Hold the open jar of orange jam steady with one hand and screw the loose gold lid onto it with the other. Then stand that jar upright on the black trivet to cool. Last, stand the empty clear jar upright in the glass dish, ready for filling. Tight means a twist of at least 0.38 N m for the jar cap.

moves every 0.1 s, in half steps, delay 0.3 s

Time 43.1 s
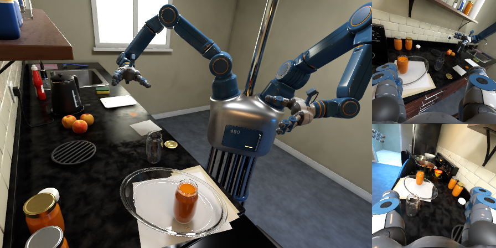C528 R450571469535517408410481462114t500428616i515570617m485570617e483505527 L588564410402518501495466594115t500572616i515429617m485429617e659488445

hold
R506504505504502500500t500505500i500494500m500494500
R516510513513502502500t500509501i500492501m500492501
R530520524525506504500t500506503i500496502m500496502
R547530535537508507500t500500499i500500499m500500499
R557538542547510510500t500501499i500498499m500498499
R561544544552512508500t500500498i500498499m500498499
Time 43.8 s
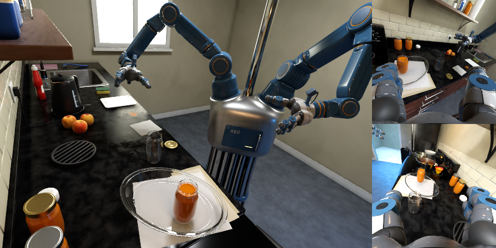C528 R452572471534524409409483462108t500434617i515564618m485564618e484503527 L587564410402519501495466594115t500572616i515429617m485429617e659488445

R563546540554512509500t500502499i500497499m500497499
R564548537554510509500t500503499
R564550532554510509500t500507502i500495501m500495501
R563552527554512509500t500501500i500499500m500499500
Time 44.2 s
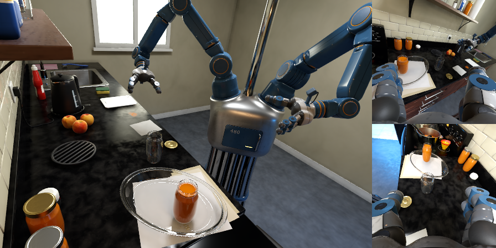C528 R464581480523556420407490466105t500435617i515563618m485563618e495490525 L588564410402518501495466594115t500572616i515429617m485429617e659488445

R564558516555512507500t500503501i500497501m500497501
R565564504555512507500t500508501i500493501m500493501
R551554492546510507500t500499500i500500499m500500499
R532538485529506505500t500502500i500498500m500498500
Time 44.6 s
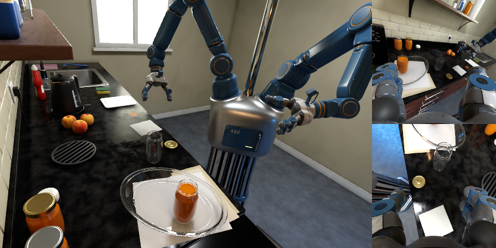C528 R479593487512584447404496471098t500439617i515560618m485560618e507480521 L588564410402518501495466594115t500572616i515429617m485429617e659488445

R521530481519504503500t500495498i500504499m500504499
R519528480517504502500
R520528479516504504500
R521532475516504504500
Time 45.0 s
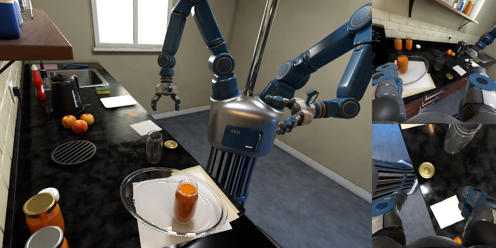C528 R489604484506596473403499477093t500442617i515557618m485557618e508479517 L588564410402519501495466594115t500572616i515429617m485429617e659488445

R522540469516504504500
R521548466517504502500
R520552465517504502500
R519564467516504504500
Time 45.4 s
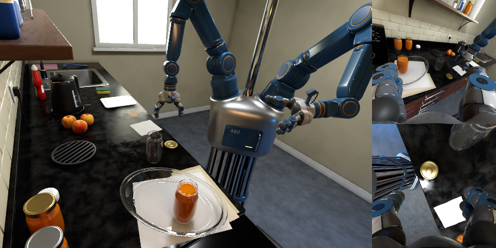C528 R493611479503599485402500479099t500438616i515560618m485560618e504482507 L588564410402519501495466594115t500572616i515429617m485429617e659488445

R518576473513502504500
R513578482508502502500
R507572490504500500500
R503554499
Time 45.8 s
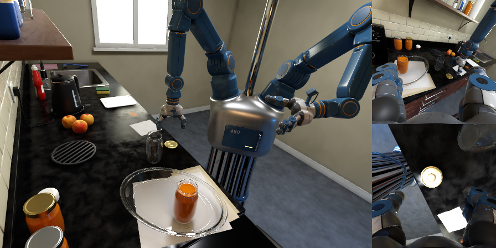C528 R497624472501600497402500482099t500438616i515560618m485560618e502491483 L588564410402519501495466594115t500572616i515429617m485429617e659488445

R502534501 L501498503
R502514501
R502504501
hold
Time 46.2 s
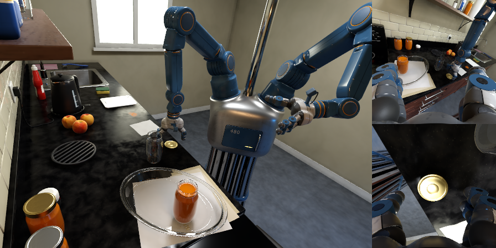C528 R498638470500600500402500482099t500438616i515560618m485560618e497505471 L587564410402519501495466594115t500572616i515429617m485429617e659488445

hold
Rt500503500i500498500m500498500
R502502501t500505500i500495500m500495500
R502508501t500505500
R502510501t500505500i500495500m500495500e501512489
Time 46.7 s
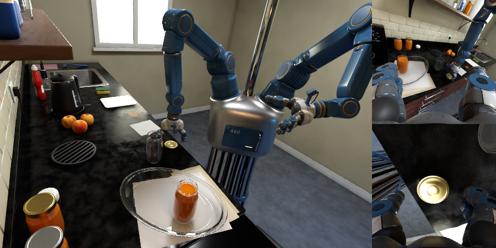C528 R499639470500600500402500482099t500438616i515560618m485560618e495508470 L588564410402519501495466594115t500572616i515429617m485429617e659488445

R504510502t500501500i499500500m500499500e501510489
R504510502t500506500i500496500m500496500e496512494
R502510501t500503500i500498500m500498500e495512497
R500510500t500504500i500497500m500497500
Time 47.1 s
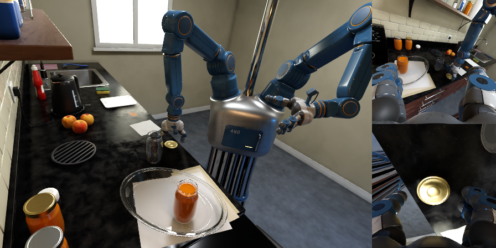C528 R499641470500600500402500482090t500443616i515555617m485555617e495509469 L588564410402519501495466594115t500572616i515429617m485429617e659488445

R500510500t500508500i500493500m500493500
R500510500t500500501i500499500m500499500
R501510503t500498500
R501510503
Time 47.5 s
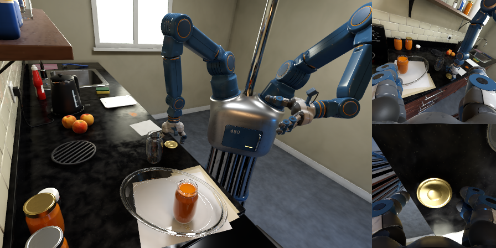C528 R499643470500600500402500482084t500447616i515553617m485553617e494512468 L588564410402519501495466594115t500572616i515429617m485429617e659488445

R500510500
R500510500
R500510500
R500510500
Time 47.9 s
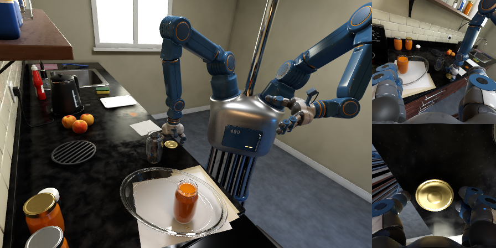C528 R499645470500600500402500482081t500447616i515551618m485551617e493514468 L588564410402519501495466594115t500572616i515429617m485429617e659488446

R500498500
Rm500501500
hold
hold
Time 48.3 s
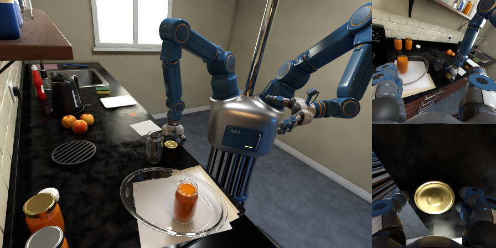C528 R500647470499600500402499482083t500446616i515552617m485552617e493516467 L588564410402518501495466594115t500572616i515429617m485429617e659488445

hold
hold
hold
hold
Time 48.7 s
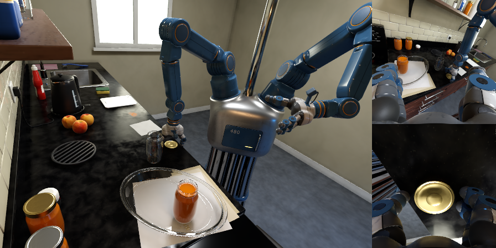C528 R499647470500600500402500482083t500446616i515552617m485552617e493515467 L588564410402519501495466594115t500572616i515429617m485429617e659488445

hold
Rt500503500i500497500m500497500
Rt500505500i500495500m500495500
Rt500505500m500495500
Rt500505500i500495500m500495500
Rt500505500i500495500m500495500
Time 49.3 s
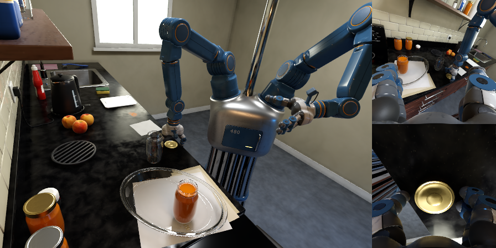C528 R499647470500600500402500482083t500446616i515552617m485552617e493515467 L588564410402518501495466594115t500572616i515429617m485429617e659488445

Rt500505500i500495500m500495500
Rt500505500i500495500m500495500
Rt500505500i500495500m500495500
Rt500501500i500495500m500498500
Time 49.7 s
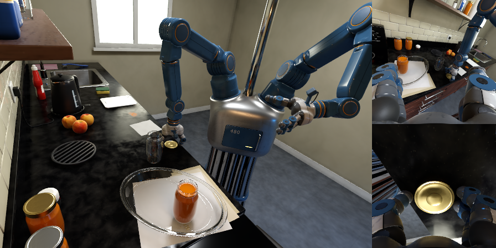C528 R499647470500600500402500482071t500453616i515546617m485546617e493515467 L588564410402518501495466594115t500572616i515429617m485429617e659488445

Ri501500500m500499500
Rt500507499i500495499m500494499
Rt500515497i500490498m500488498
R500496500t500521495i500485497m500484497
R500484500t500519495
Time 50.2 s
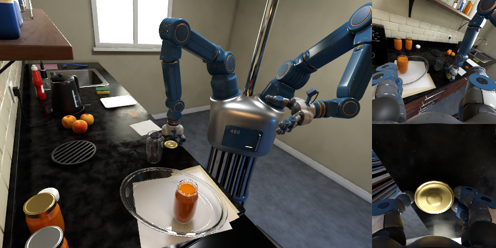C528 R499647470500600500402500482064t500456616i515542617m485543617e493515467 L588564410402518501495466594115t500572616i515429617m485429617e659488445

R502466501t500519495i499484497m501483497
R506440496
R512420486500498500500
R526418466500492500500
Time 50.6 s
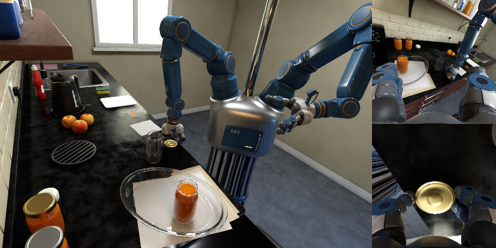C528 R499644470500600500402500482060t500459616i516541617m484542617e493514468 L588564410402519501495466594115t500572616i515429617m485429617e659488445

R538426445500486500500
R549440428502470501500
R555452420502452501500 L498502499
R556456419500428500500 L490512497498494499500
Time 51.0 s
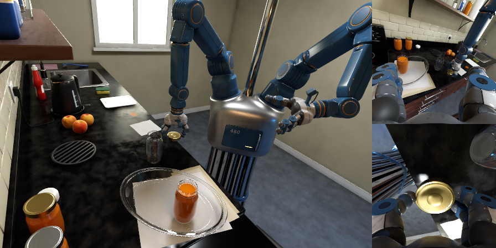C528 R503628465500600499402500478060t500459616i516541617m484542617e504498470 L588564410402518501495466594115t500572616i515429617m485429617e659488445

R554458419500406500500i497484496m502483496 L477528493494488499500
R548460417500394500500 L460548487491482500500
R540462411500390500500 L445566479488476501500
R532464404500388500500 L438576476485470499500
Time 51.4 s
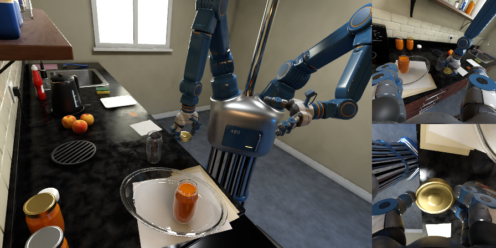C528 R516617448500600500421500438060t500459616i516541617m484542617e524488465 L586566409402519498492467594115t500572616i515429617m485429617e658488445

R525466401500386500500 L434582476485466499500
R514470400500386500500 L431586477485466499500
R503474399500388500500 L431586477483466498500
R498478396500388500500 L432586475483466498500
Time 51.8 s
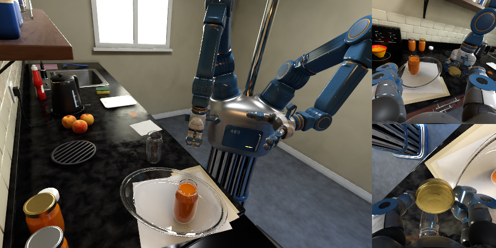C528 R524608427500600500495500400060t500459616i516541617m484542617e531486465 L574581405404517478474477594115t500572616i515429617m485429617e653498434

R494480396500386500500m503483496 L432586475485466499500
R486482397500386500500 L432584475485466499500
R482484397498386499500 L433582473483468498500
R478486400499386497500 L432578471485470499500
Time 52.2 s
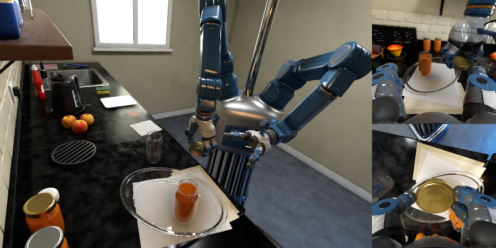C528 R525603405499600500573501431060t500459616i516541617m484542617e526492460 L559600399413514453452487587115t500572616i515429617m485429617e638518420

R475488403500388500500 L433572469487472500500
R476490414499398502500 L439558465491478500500
R481492430498412499500 L449542463494486499500e488578505
R487492451498434499500i496484496m504483496 L464522469e519562498
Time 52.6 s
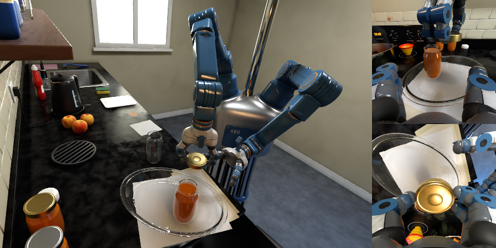C528 R522600385500600501600500501060t500459616i516541617m484542617e519506452 L546615394424509436435496576115t500572616i515429617m485429617e619541416

R491494469497458501500 L479510476e509534500
R496496485497480501500 L488502487
hold
hold
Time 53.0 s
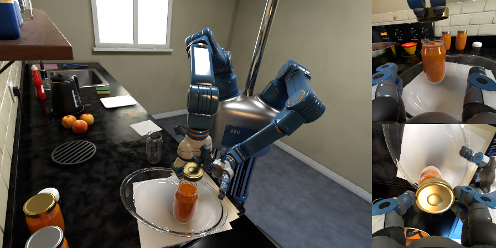C528 R517598368500600501576499565060t500459616i516541617m484542617e519522443 L534626385432505427427500568115t500572616i515429617m485429617e614558418

hold
hold
L500498500500498500500
R499500502 L496500496t500495500i500506500m500506500
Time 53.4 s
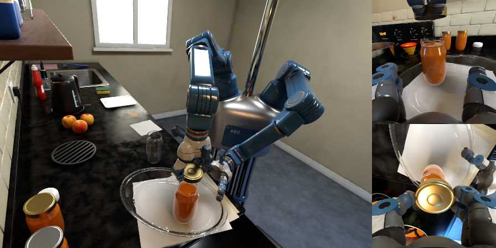C528 R517598367500600500573500569060t500459616i516541617m484542617e520524442 L533626385432505427427500568115t500572616i515429617m485429617e614560418

R500502500 L488504487t500489500i500511500m500511500e499514502
R498506499 L480510477t500490500i500508500m500508500e505528503
R498510499 L471514463t500496501i500503501m500503501e499534506
R496512500i495484496m505483496 L466516456t500500499i500500499m500500499
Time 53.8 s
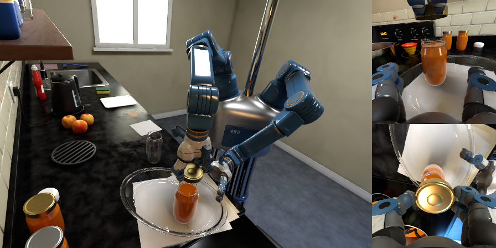C528 R517598367500600500573500569060t500459616i516541617m484542617e520524442 L532626384432505427427500568114t500569616i515433618m485433618e614560418

R496514500 L464514460t500499500i500500499m500500499
R497512501 L466508465t500494501i500505501m500505501
R498510499 L471504468t500499500i500501500m500501500
R500508500 L475502474t500497500i500504500m500504500
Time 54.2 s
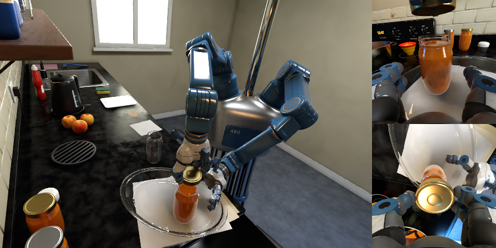C528 R516600367500600500573500569060t500459616i516541617m484542617e520525442 L526629375432505426426500568101t500563617i515439618m485439618e613566419

R499506502 L480502481t500498499
L487500489t500500499i500500499m500500499
Lt500492501i500506501m500506501
R502500501 Lt500499500i500501500m500501500
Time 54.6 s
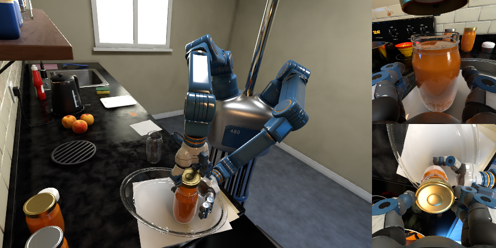C528 R516603367500600500573500569060t500459616i516541617m484542617e520527441 L520631368432505427426500568095t500559617i515442618m485442618e607570422

Lt500496500i500503500m500503500
Lt500503499i500498499m500498499
Ri494484496m506483496 Lt500497500i500503500m500503500
L500498500t500497500i500503500m500503500
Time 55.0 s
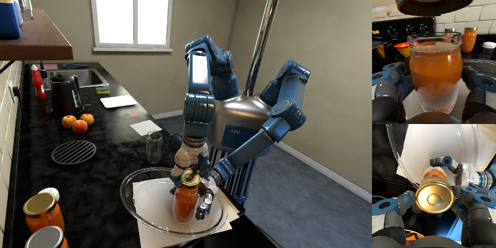C528 R516603367500600500573500569060t500459616i516541617m484542617e520527441 L519631367432505427427500568088t500555617i515445618m485445618e606571423

Li500504500m500504500
Lt500497500i500504500m500504500
Lt500501500i500504500m500504500
Li500504500m500504500
Li500504500m500504500
Li500504500m500504500
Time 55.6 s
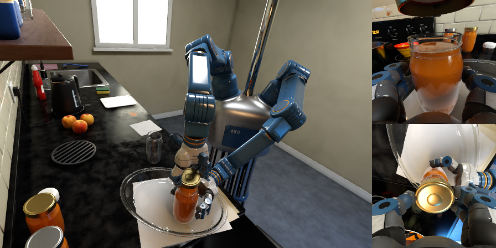C528 R516603367500600500573500569060t500459616i515541617m485542617e520527441 L519631367432506427426500568082t500553616i515448618m485448618e606571423

Lt500501500i500504500m500504500
Li500505500m500505500
Lt500502500i500505500m500505500
Li500505500m500505500
Li500505500m500502500
Li500501500m500501500
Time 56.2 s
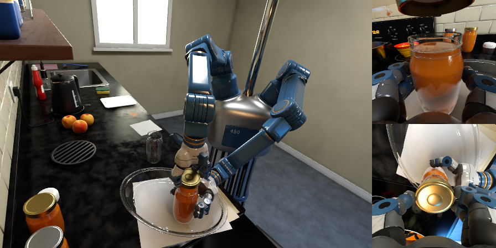C528 R516603367500600500573500569060t500459616i515541617m485542617e520527441 L519631367432505427426500568077t500555617i515455618m485455618e606571423

Lt500493500i500505499m500506499
Lt500485500i500511498m500512498
Lt500480498i500515496m500516496
Ri493484496
L501500503t500480498i500517496m500518496
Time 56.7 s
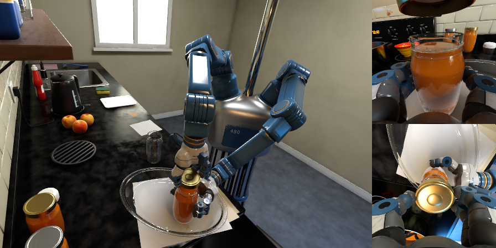C528 R516603367500600500573500569060t500459616i515541617m485542617e520527441 L519630367432505427426500568072t500554617i515459618m485458618e606571423

Lt500481498
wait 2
R499500502
R499504502
R501510503
R501510503
R501510503
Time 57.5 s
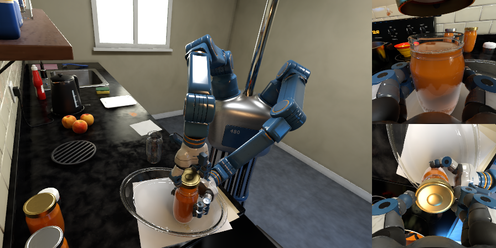C528 R516603367500600500573500569060t500459616i515541617m485542617e520527441 L519631367432505427426500568069t500551616i515460617m485459617e606571423

R501510503
R500510500
R500508500
R499508502
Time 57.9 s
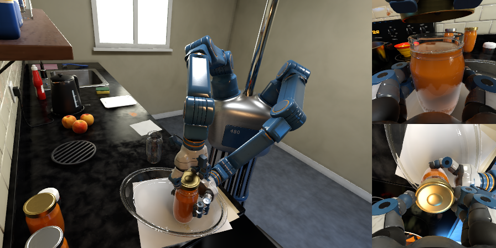C528 R516606367500600500573500569060t500459616i515541617m485542617e520528441 L519631367432506427426500568069t500551616i515460617m485459617e606571423

R499508502
R502508501
R502510501
R502510501
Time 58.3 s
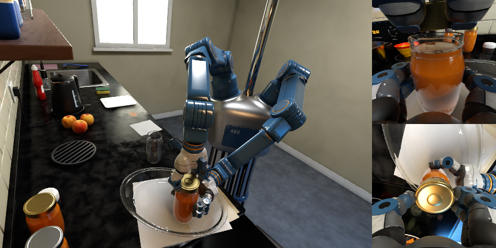C528 R516608367500600500573500569060t500459616i515541617m485542617e520530441 L519631367432506427426500568069t500551616i515460617m485459617e606571423

R499510502
R499506502
R499502502
hold
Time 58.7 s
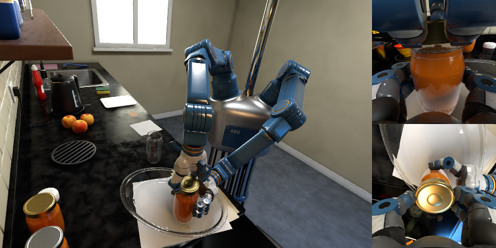C528 R516610367500600500573500569060t500459616i515541617m485542617e520531440 L519631367432506427426500568069t500551616i515460617m485459617e606571423

hold
R499502502500532500500t500515496i493487497m507487497
R499504502500568500500t500512498i493490498m507489498
R499504502502594501500t500509498i493492498m506491498
R499506502502610501500t500508499i493493499m506492499
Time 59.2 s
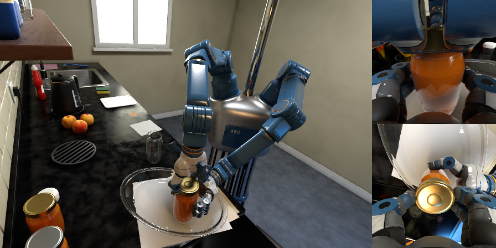C528 R516611367500600500573500569060t500459616i515541617m484542617e519531440 L519631367432506427426500568069t500551616i515460617m485459617e606571423

R499508502500616500500t500507499i494494499m505493499
R499508502500618500500t500506499i495494499
R499508502502618501500t500505499m504494499
R499508502502618501500i495495499m503494499
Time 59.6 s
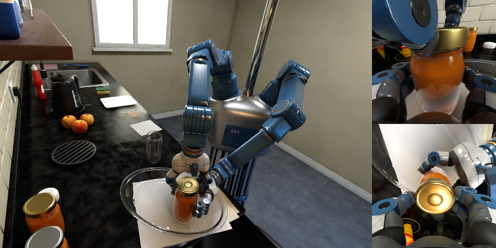C528 R516611367500600500598500521061t500458616i515541617m485543617e522531440 L519631367432506427427500568069t500551616i515460617m485459617e606571423

R499508502500618500500t500505500m502494500
R497508501500620500500t500505500i495496500
R497508501502620501500
R499508502502618501500t500505500
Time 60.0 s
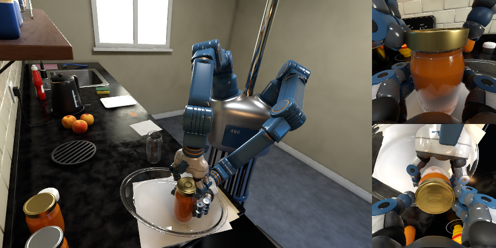C528 R516612367500600500571500430062t500458615i516541617m486543617e525529439 L519631367432506427427500568069t500551616i515460617m485459617e606571423

R499508502500618500500
R497508501500618500500m501495500
R497508501500618500500
R497508501500620500500i496496499
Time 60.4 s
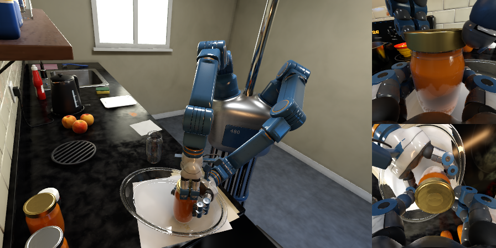C528 R516612367500600500490500401062t500457616i516541617m486543617e529528438 L519631367432506427427500568069t500551616i515460617m485459617e606571423

R497508501500620500500
R497508501502616501500
R497508501501608503500
R497508501499596502500
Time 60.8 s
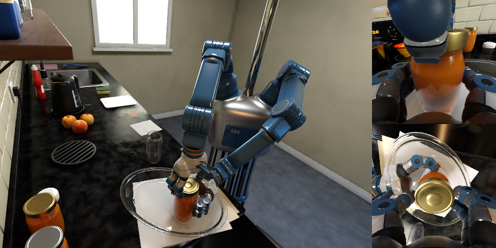C528 R517612367500600500423500436062t500457616i515541618m486542617e533528437 L519631367432506427427500568069t500551616i515460617m485459617e606571423

R497508501500574500500
R496508503502552501500
R498508504501528503500
Ri497497500m500496500
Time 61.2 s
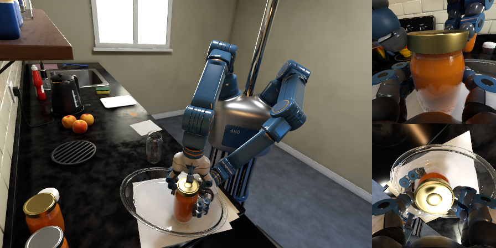C528 R517612367500600500403500523062t500456616i515541617m486542617e536528436 L519631367432506427427500568069t500551616i515460617m485459617e606571423

R497508501502504501500
hold
hold
R498506504499506502500t500508499i497495499m500495499
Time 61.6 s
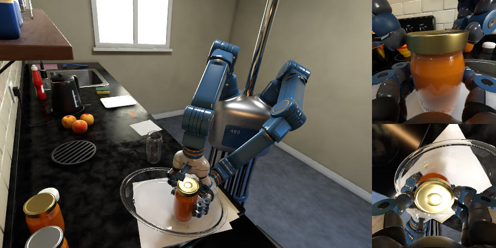C528 R517612367500600499411500545062t500456616i515541617m486542617e537528436 L519631367432506427427500568069t500551616i515460617m485459617e606571423

R498506504500512500500t500514497i497491498m500490498
R498506504502520501500t500520495i497485497m500484497
R496506503502524501500t500521494i497485496
R497506501500524500500m500484497
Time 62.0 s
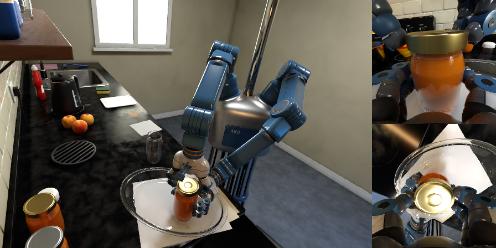C528 R516612367500600499412500547062t500456616i515541617m485542617e537529436 L519631367432506427427500568069t500552616i515460617m485459617e606571423

R496506503500524500500
R496506503502526501500t500520495
R497506501502526501500
R497506501501526503500
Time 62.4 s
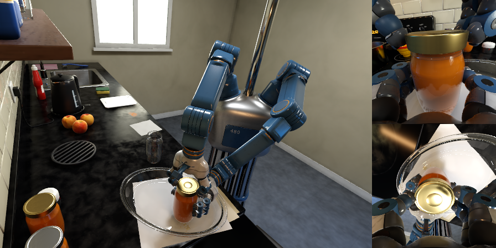C528 R516612367501600500419501559060t500458615i516540617m486542617e538529435 L519631367432506427427500568069t500552616i515460617m485459618e606571423

R496506503499528502500i494486497m498484497
R496506503500528500500
R496506503502526501500
R497506501502522501500
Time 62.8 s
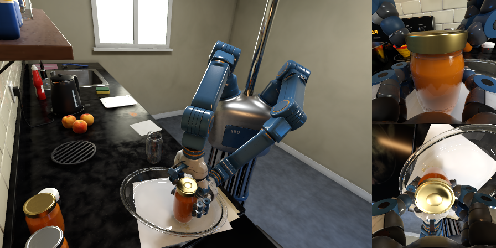C528 R516612367500600500430500572060t500458615i517540617m487542617e539529435 L518631367431506428427500569069t500551616i515460618m485459618e606571423

R497506501502516501500
R496506503500512500500
R496506503500512500500i493486497m496483497
R496506503502514501500
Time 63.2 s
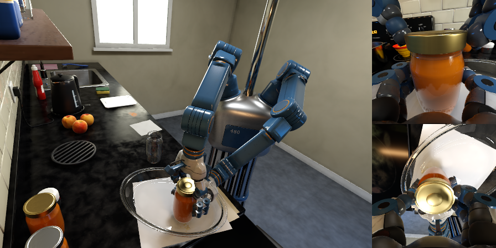C528 R516613367500600500442500582060t500458615i517540617m487542617e539529435 L518631367431506428428500569069t500551616i515459618m485459618e606571423

R496506503502514501500
R496506503500514500500i491486497
R496506503500514500500
R496506503502514501500
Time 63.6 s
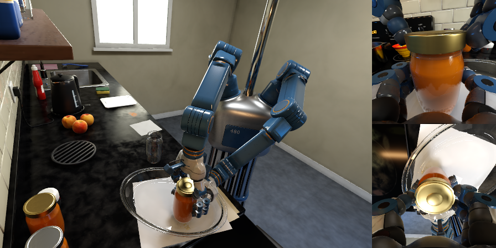C528 R516613367500600500447500585060t500458615i518540617m487542617e539530435 L518631367431506428428500569069t500551616i516459618m485459618e606571423

R500500500500498500500 L500500500500500500500
Ri489486496 Li499518495m499518495
hold
Ri492485496m500485496
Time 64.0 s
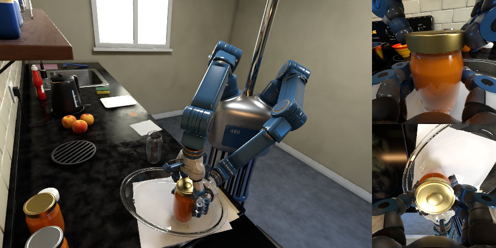C528 R516612367500600500451501587060t500458615i518540617m486541617e540530435 L518631368430506428428500570069t500551616i516459618m485459618e606571423

hold
R501500503500502500500t500510498i498492499m500492499 Lt500491500i499509498m499510498
R501500503500500500500t500500501i500499500m500499500 Lt500501500i500501500m500501500
Rt500499500i500501500m500501500 L498502499i500499500m500499500
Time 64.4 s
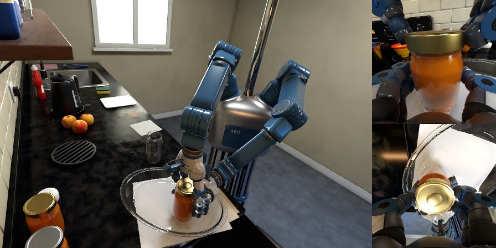C528 R516612367500600499448501585060t500458615i516540617m484541617e539529435 L519631368429506429429500571069t500551616i515459618m485459618e607570423

Rt500499500i499502500m500502500 L497502501t500501500i500498500m500498500
Rt500499500i499502500m500502500 Lt500501500i500498500m500498500
Rt500498500i499503500m500503500 Lt500502500i500497500m500497500
R500492500t500492500i498510500m500508500 Lt500508500i499487499m499487499
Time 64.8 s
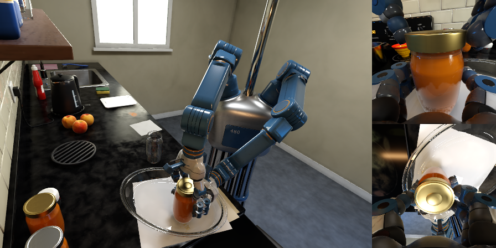C528 R516612367500600499448501585063t500455616i518541617m484542617e540529435 L519631367430506429429500570072t500553616i516458618m486457618e606571423

R500474500t500488500i498511500m500509500 Lt500511500i499482499m499483499
R501464503496492503500t500495500i499505500m500504500 L506496505t500510500
R504464511489480508500t500494500i499506500m500506500 L517496515t500505500i500491499
R505476516482468513500t500491500i500510500m500511500 L530494530t500499500
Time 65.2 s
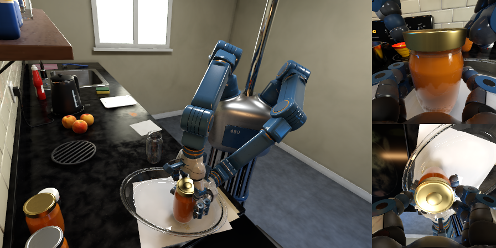C528 R516611367501600499448501585073t500451616i516547617m484547617e540529435 L518631367430506428428500570084t500557616i516451618m485451618e606571423

R505490521478460518500t500492500 L543490544t500498500i500499500m500499500
R506502523477458520500 L550486552
R506506523475458519500 L552482553
R506506523475456519500 L554474554
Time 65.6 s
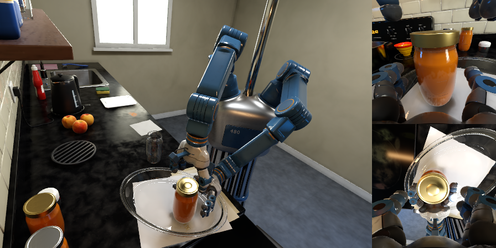C528 R517605369494599489433504575091t500442616i515556618m484556618e542517439 L523630372431506428428500570101t500563616i515440617m485440617e609569421

R506504523477456520500 L555464556
R504508520478460518500 L550458552
R502518510479466514500 L543462544
R499532497486476511500t500502500i500499500m500499500 L531470531
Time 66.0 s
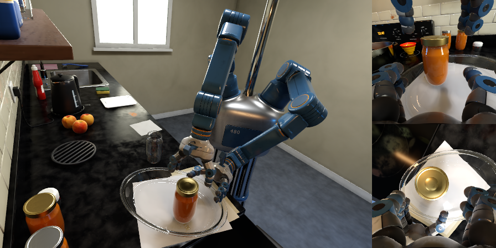C528 R518607374488594468412505547099t500439616i515560618m484560618e543505445 L535625384431506428428500570100t500562616i515439617m485440617e618562417

R493546483493488505500t500504501i500497501m500497501 L521480521
R493552474497496501500t500502500i500498500m500498500 L513488513
R492554471t500502500i500498500m500498500
R492546476t500508501i500494501m500494501
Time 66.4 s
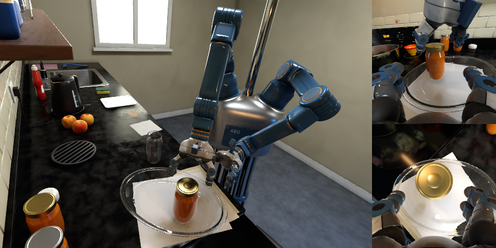C528 R518612375487588453403500526098t500439616i515560618m484560618e538503447 L543618393430506428428500570100t500562616i515439617m485440617e624554415

R496534482t500500499i499500500m501500500 L500498500
R498520490t500505500i500496500m500496500
R500508496t500497499i500501499m500500499
hold
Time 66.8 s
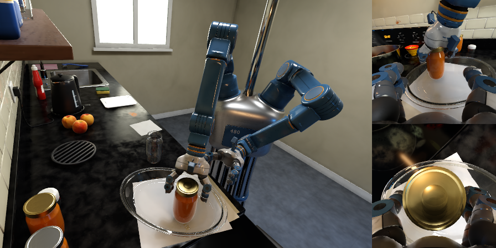C528 R517623369488587453403500525089t500444617i515556618m484556618e535514442 L544617394430506428428500570100t500562616i515439617m485440617e625553415

hold
Rt500503500i500498500m500498500
Rt500505500i500495500m500495500
Rt500505500
Rt500505500i500495500m500495500
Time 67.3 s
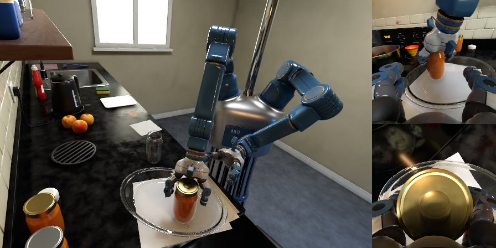C528 R517625368488587453403500525091t500442616i515556617m485556617e535517440 L544617394430506428428500570100t500562616i515439617m485440617e625552415

Rt500505500i500495500m500495500
Rt500505500i500495500m500495500
Rt500505500i500495500m500495500
Rt500505500i500495500m500495500
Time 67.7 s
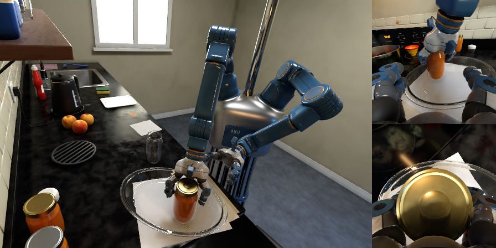C528 R517625368488587453403500525080t500448616i515551617m485551617e535517440 L544617394430506428428500570100t500562616i515439617m485440617e625552415

Rt500499500i500501500m500495500
Rt500499500m500495500
Rt500507500i500495500
Rt500516498i500487499m500490499
Rt500522495i500483497m500485497
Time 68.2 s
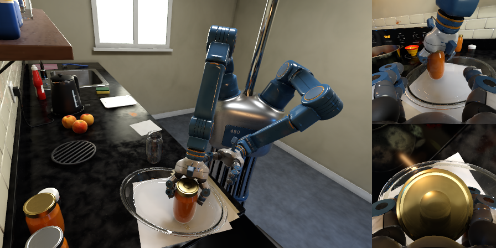C528 R517625368488587453403500525072t500451616i515547617m485545617e535517440 L544617394430506428428500570100t500562616i515439617m485440617e625552415

Ri500486498
R499496502t500521495i500485498m500483497
R499482502
R498462504
R491434504
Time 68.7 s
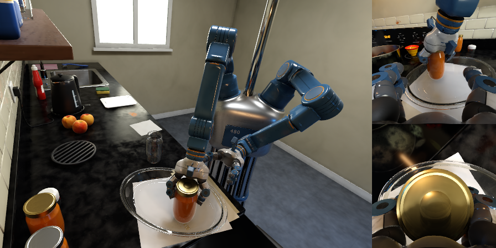C528 R517625368488587453403500526067t500454616i515544617m484544617e535517440 L544617394430506428428500570100t500562616i515439617m485440617e625552415

R479418516499504502500
R450434533499510502500
R425462547500516500500
R410484556500520500500
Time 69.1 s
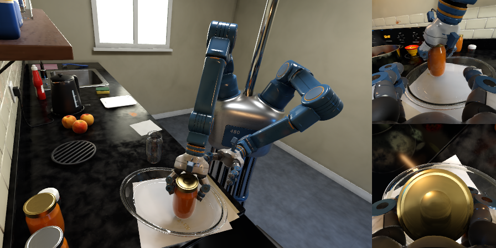C528 R516621368488587453403500526067t500454616i515544617m484544617e535512443 L544617394430506428428500570100t500562616i515439617m485440617e625552415

R405492556500520500500i500485497m502483497
R406496558500520500500
R408494559500520500500
R408496559500518500500
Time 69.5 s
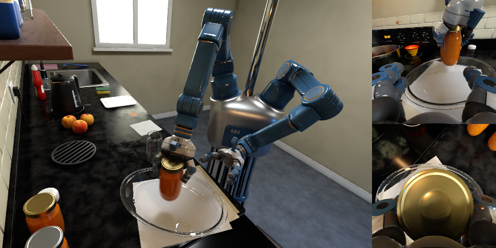C528 R501610377482587454407500536067t500454616i515544618m484544617e529504449 L544617394430506428428500570100t500562616i515439617m485440617e625552415

R407496556499518502500
R407496556499520502500
R409496557500520500500
R408496559500520500500
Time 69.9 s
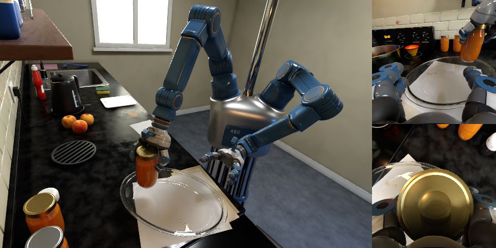C528 R480610389476587458413500549067t500454616i515543617m484544617e517503455 L544617394430506428428500570100t500562616i515439617m485440617e625552415

R407494556500520500500
R409494557500520500500
R409494557499520502500
R409494557499518502500
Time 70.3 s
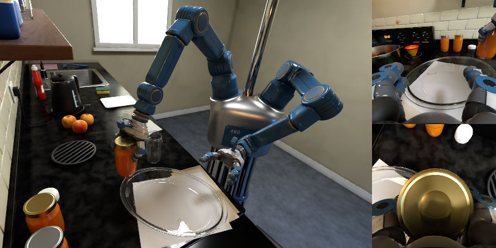C528 R459611401470587462421500562067t500454616i515543617m484544617e507504461 L544617394430506428428500570100t500562616i515439617m485440617e625552415

R409496557500518500500e453524532
R408496559500520500500
R408496559499520502500
R409494557499520502500
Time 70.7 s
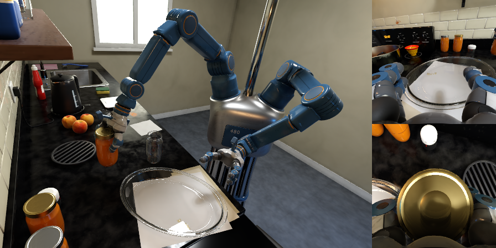C528 R440611412465587466430500572066t500454616i515543617m484544617e498508467 L544617394430506428428500570100t500562616i515439617m485440617e625552415

R410494556500520500500
R410494556500518500500
R413496553499518502500
R428508545499516502500
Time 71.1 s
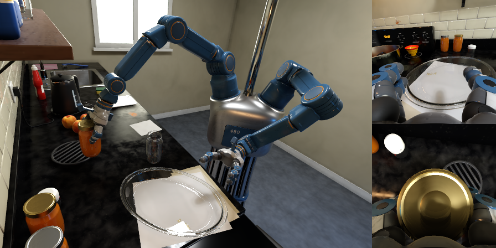C528 R417612425460587472443500582066t500454616i515543617m484544617e489515473 L544617394430506428428500570100t500562616i515439617m485440617e625552415

R451520531499512502500
R476524517i499485497m503483497
R495522506
R504518502
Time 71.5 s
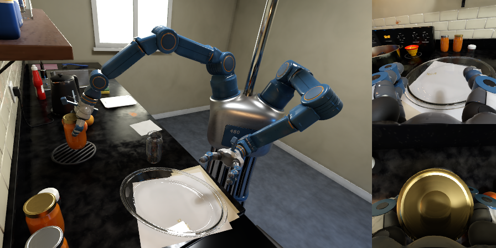C528 R398613436457587478455500589066t500454616i515543617m484544617e482526477 L544617394430506428428500570100t500562616i515439617m485440617e625552415

R504514500
R502504501
hold
R502492501
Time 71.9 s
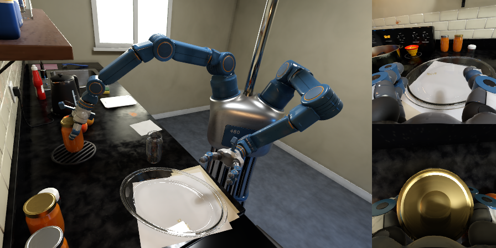C528 R395620438456587479457500590067t500454616i515543617m484544617e480533477 L544617394430506428428500570100t500562616i515439617m485440617e625552415

hold
hold
hold
R504492502
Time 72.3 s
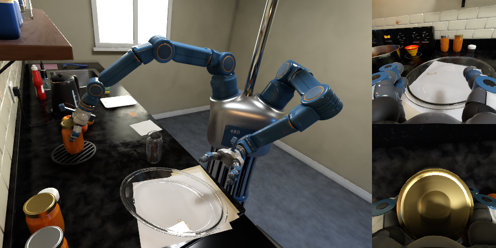C528 R395621438456587479457500590067t500454616i515543617m484544617e479534477 L544617394430506428428500570100t500562616i515439617m485440617e625552415

hold
R504490502
hold
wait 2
R501496503
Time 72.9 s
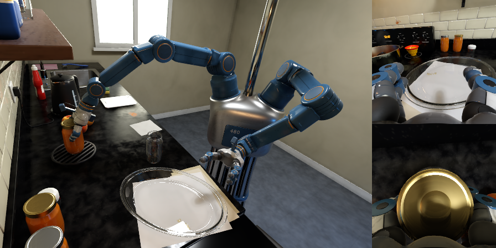C528 R395621438456587479457500590067t500454616i515543617m484544617e480533477 L544617394430506428428500570100t500562616i515439617m485440617e625552415

R501504503t500516497i499489498m502487498
R502504501t500505500i500496500m501495500
R502500501t500499500i500501500m500501500
R504500502t500499500i500501500m500501500
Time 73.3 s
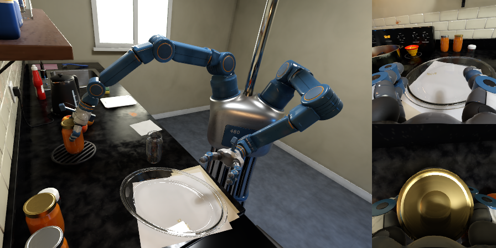C528 R395621438456587479457500590067t500454616i515543617m484544617e480534477 L544617394430506428428500570100t500562616i515439617m485440617e625552415

Rt500499500i500502500m500502500
Rt500498500i500502500m500502500
Rt500495500i499506500m500506500
Rt500488500i499513500m500511500
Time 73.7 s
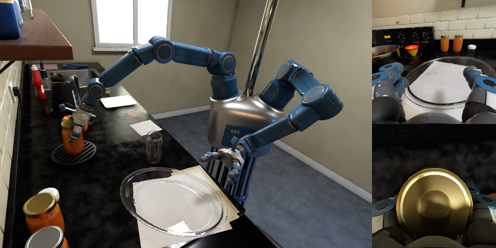C528 R395622438455587478457500590070t500452616i516545618m484545617e479534477 L544617394430506428428500570100t500562616i515439617m485440617e625552415

R502498501t500485500i499517499m500515500
R507488504i500514499m500513500
R514472507i500508499
R525450512i500503500
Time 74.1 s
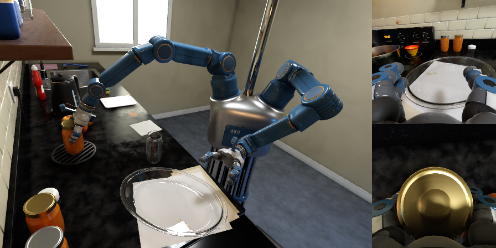C528 R395622438455587479457500590086t500445616i515553618m484553618e479534477 L544617394430506428428500570100t500562616i515439617m485440617e625553415

R534436517
R543434517501498498500
R555442516
R572456512504494497500i500499500
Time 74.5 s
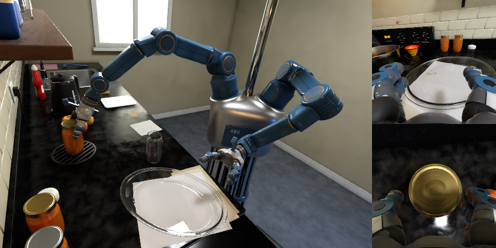C528 R399614440455587478457500590105t500436616i515564617m484563618e481526478 L544617394430506428428500570100t500562616i515439617m485440617e625553415

R592472508504490497500
R602484506502488496500
R602488506503488495500
R602490506503486495500
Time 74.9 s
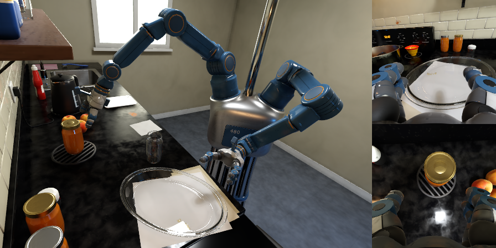C528 R413603443457588478454499589105t500435616i515563617m484563618e489508480 L544617394430506428428500570100t500562616i515439617m485440617e625553415

R603490504503486495500
R603490504504488496500
R603490504504488497500
R603490504502488496500
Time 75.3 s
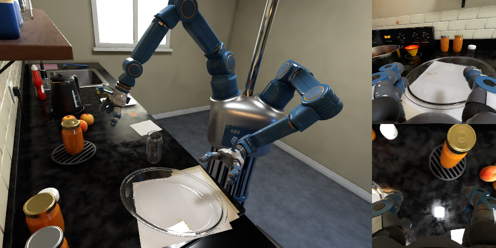C528 R433600444461589476446500584105t500435616i515563617m484563618e498494484 L544617394430506428428500570100t500562616i515439617m485440617e625553415

R600490505503488495500
R600490505504488496500
R603490504504486497500
R601492503502488496500
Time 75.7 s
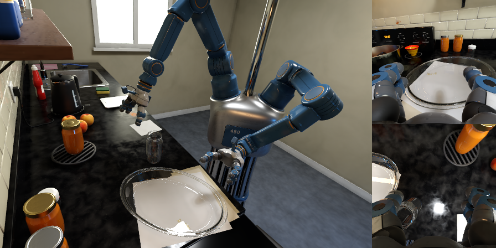C528 R458598446466590474438499578105t500435616i515563617m484563618e509485485 L544617394430506428428500570100t500562616i515439617m485440617e625553415

R593500502503488495500
R569520496502490496500
R542536492501494498500
R516536490
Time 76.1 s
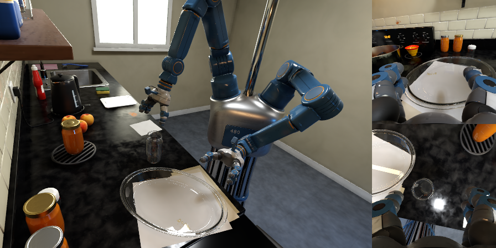C528 R480596447471592472430500572105t500435616i515563617m484563618e520478486 L544617394430506428428500570100t500562616i515439617m485440617e625553415

R500526491501498498500
R496514496
hold
hold
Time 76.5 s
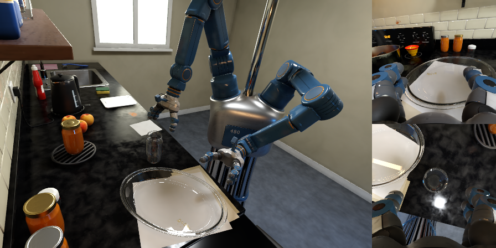C528 R488603445473592472428500569105t500435616i515563617m484563618e521480481 L544617394430506428428500570100t500562616i515439617m485440617e625552415

hold
hold
hold
hold
R499500502
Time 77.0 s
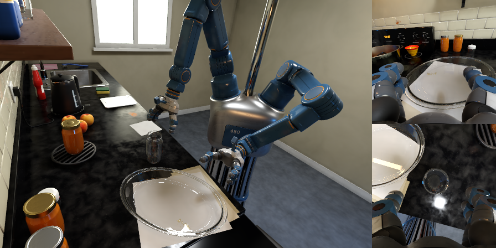C528 R488604445474592472427500569105t500435616i515563617m484563618e519481480 L544617394430506428428500570100t500562616i515439617m485440617e625552415

hold
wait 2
R498512499t500504500i500497500m500497500e499508484
R495524497t500504501i500497501m500498501e491518473
R490540493t500501500i500498500m500499500e476530468
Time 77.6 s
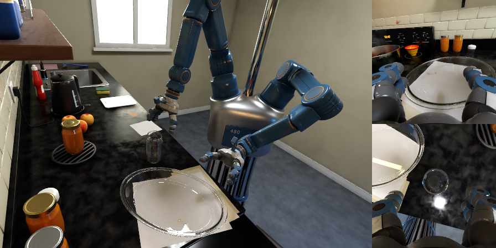C528 R487604445474592472427500569105t500435616i515563617m484563618e519481480 L544617394430506428428500570100t500562616i515439617m485440617e625552415

R487550491t500501500i500498500e468540466
R485550490t500508501i500494501m500494501e468544466
R487546489t500504499i500497499m500497499
R489542490t500503499i500497499
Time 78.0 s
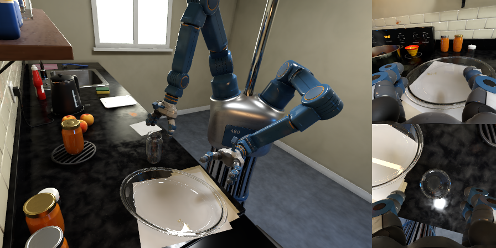C528 R486611443474592472427500569100t500438616i515560618m484561618e517485475 L544617394430506428428500570100t500562616i515439617m485440617e625552415

R489538490m500498499
R491530491t500504500i500497500m500498500
R494522495t500500501i501500500
R496510498t500499500
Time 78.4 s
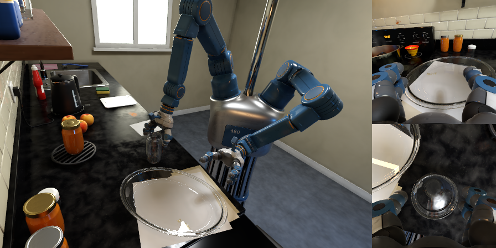C528 R483621441474592472427500569091t500443616i515556617m484558618e511495468 L544617394430506428428500570100t500562616i515439617m485440617e625552415

Ri500501500
hold
hold
Rt500503500i500497500m500498500
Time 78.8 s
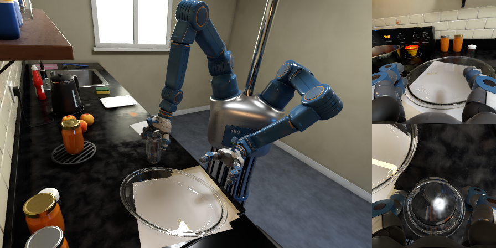C528 R482625440474592472427500569090t500443616i516555617m484556618e508499465 L544617394430506428428500570100t500562616i515439617m485440617e625552415

Rt500505500i500494500m500496500
Rt500505500
Rt500505500i500494500m500496500
Rt500505500i500494500m500496500
Rt500505500i500495500m500496500
Rt500505500i500495500m500496500
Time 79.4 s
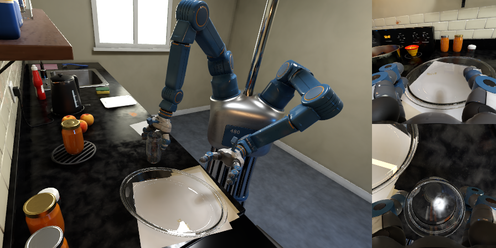C528 R482625440474592472427500569082t500447616i515551617m484553618e508499465 L544617394430506428428500570100t500562616i515439617m485440617e625552415

Rt500505500i500495500m500496500
Rt500501500i500495500m500496500
Rt500499500i500500501m500496500
Rm500495500
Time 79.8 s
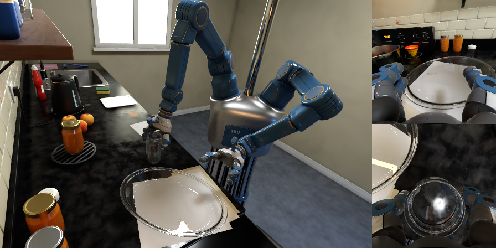C528 R482625440474592472427500569072t500452616i515545617m484549618e508499465 L544617394430506428428500570100t500562616i515439617m485440617e625552415

Rm500495500
Rm500495500
Rt500504500i500497499m500498499
Rt500512499i500491499m500493499
Rt500519497i500486498m501487498
Rt500520496i500485497m501485497
Rt500520495i500483496m501482496
hold
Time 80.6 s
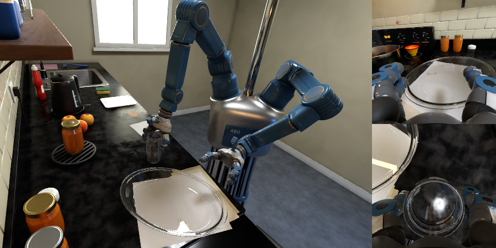C528 R482625440474592472427500569067t500453616i515544618m484543617e508499465 L544617394430506428428500570100t500562616i515439617m485440617e625552415

R500484500
R500466500i499483497
R505446494500498500500
R510432485500496500500
R519440458500492500500
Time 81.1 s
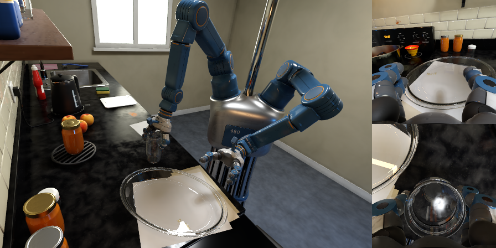C528 R482624440474592472427500569066t500455616i516543617m484543617e508498466 L544617394430506428428500570100t500562616i515439617m485440617e625552415

R528460431500486500500
R534480414502482501500
R537492407500482500500
R538496405500482500500
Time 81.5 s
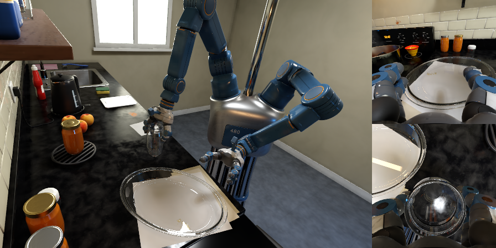C528 R484612435475592471425500566066t500455616i516543617m484543617e515489471 L544617394430506428428500570100t500562616i515439617m485440617e625552415

R539496408500480500500
R539496408500480500500
R537496407497482501500
R537498407497482501500
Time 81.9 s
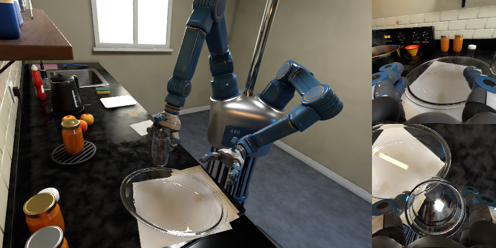C528 R492610415479593469417500555066t500455616i516543617m484543617e523491463 L544617394430506428428500570100t500562616i515439617m485440617e625552415

R538498410500480500500
R532508422500482500500
R527520437498488499500
R515536465498494499500
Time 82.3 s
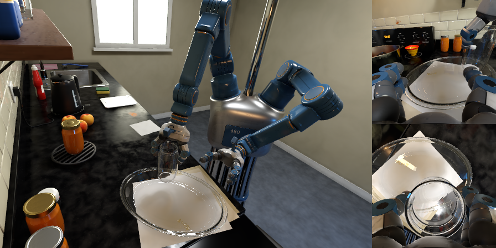C528 R500609394484592466409500542066t500455616i515543617m484543617e529497455 L544617394430506428428500570100t500562616i515439617m485440617e625552415

R506546487500496500500
R500542500
R499530502
R499520502
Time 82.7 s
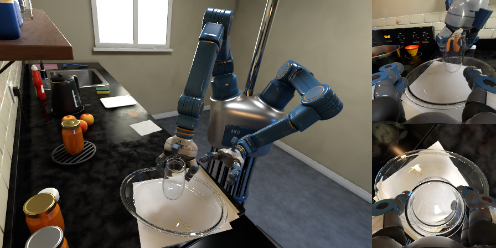C528 R506613381487593464406500534066t500455616i516543617m484543617e530505448 L544617394430506428428500570100t500562616i515439617m485440617e625552415

R501516503
R501508503i498483497m503482497
hold
hold
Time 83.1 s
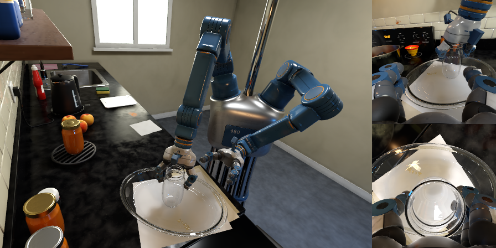C528 R506622380488593465405500532066t500455616i515544617m484543617e529511445 L544617394430506428428500570100t500562616i515439617m485440617e625552415

hold
hold
R500502500t500510499i499491499m501491499
Rt500501500i500499500m500499500
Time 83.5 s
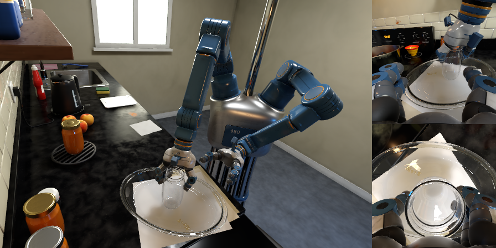C528 R506623380488593464405500533066t500455616i515544617m484543618e529512444 L544617394430506428428500570100t500562616i515439617m485440617e625552415

R501500503t500499500i500501500m500501500
R501500503t500499500i500502500m500502500
Rt500499500i500502500m500502500
Rt500498500i500502500m500503500
Rt500491500i499508500m500510500
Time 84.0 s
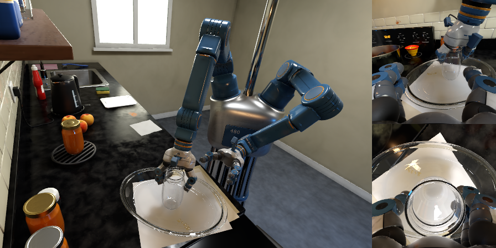C528 R506624380487593464405500533068t500453616i516544618m484544618e529512444 L544617394430506428428500570100t500562616i515439617m485440617e625552415

R501498503t500486500i499514500m501514500
R503484508t500485500i499515500m501515500
R504466513t500490500
R509444522m500506499
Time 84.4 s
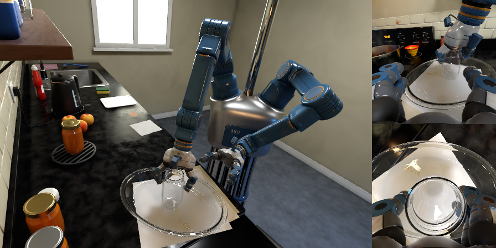C528 R506624380488593464405500533075t500450616i516548618m484548618e529512444 L544617394430506428428500570100t500562616i515439617m485440617e625552415

R510426530
R512418530
R511418532e510436552
R512424530500500500500
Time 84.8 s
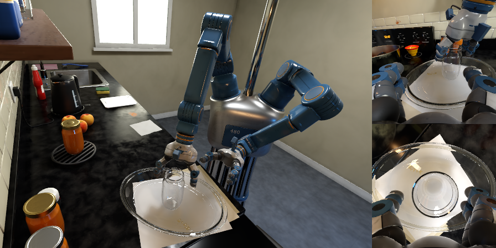C528 R507617383487593464405500533103t500436616i515562618m485562618e530506448 L544617394430506428428500570100t500562616i515439617m485440617e625552415

R509434527
R508450520
R504466513
R502484505
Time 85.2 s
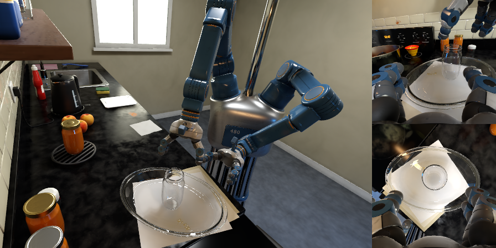C528 R510599390487592464405500533105t500435616i515563618m485563617e533491459 L544617394430506428428500570100t500562616i515439617m485440617e625553415

hold
R500500500
hold
hold
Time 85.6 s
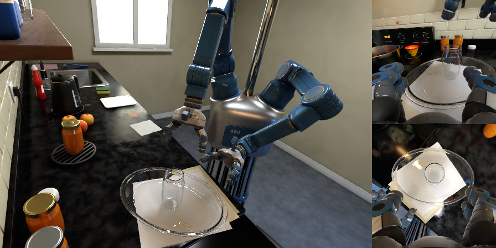C528 R511592393487592464405500533105t500435616i515563618m485563617e534486464 L544617394430506428428500570100t500562616i515439617m485440617e625552415

hold
hold
hold
hold
hold
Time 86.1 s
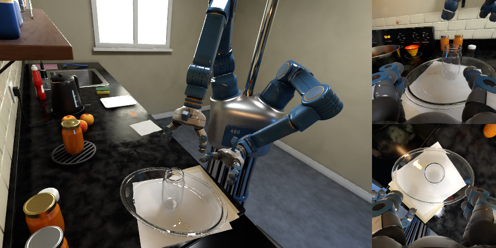C528 R511592393487592464405500533105t500435616i515563618m485563617e534486464 L544617394430506428428500570100t500562616i515439617m485440617e625552415

hold
hold
hold
hold
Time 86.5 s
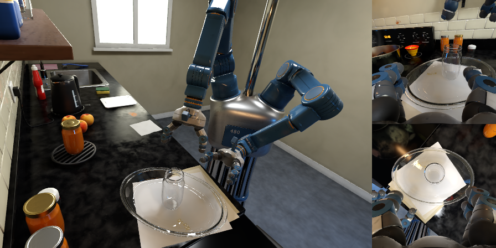C528 R511592393487592464405500533105t500435616i515563618m485563617e534486464 L544617394430506428428500570100t500562616i515439617m485440617e625552415

hold
hold
hold
hold
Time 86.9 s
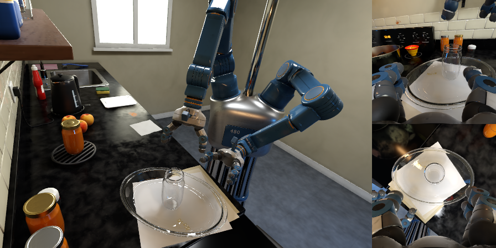C528 R511592393487592464405500533105t500435616i515563618m485563617e534486464 L544617394430506428428500570100t500562616i515439617m485440617e625552415

done
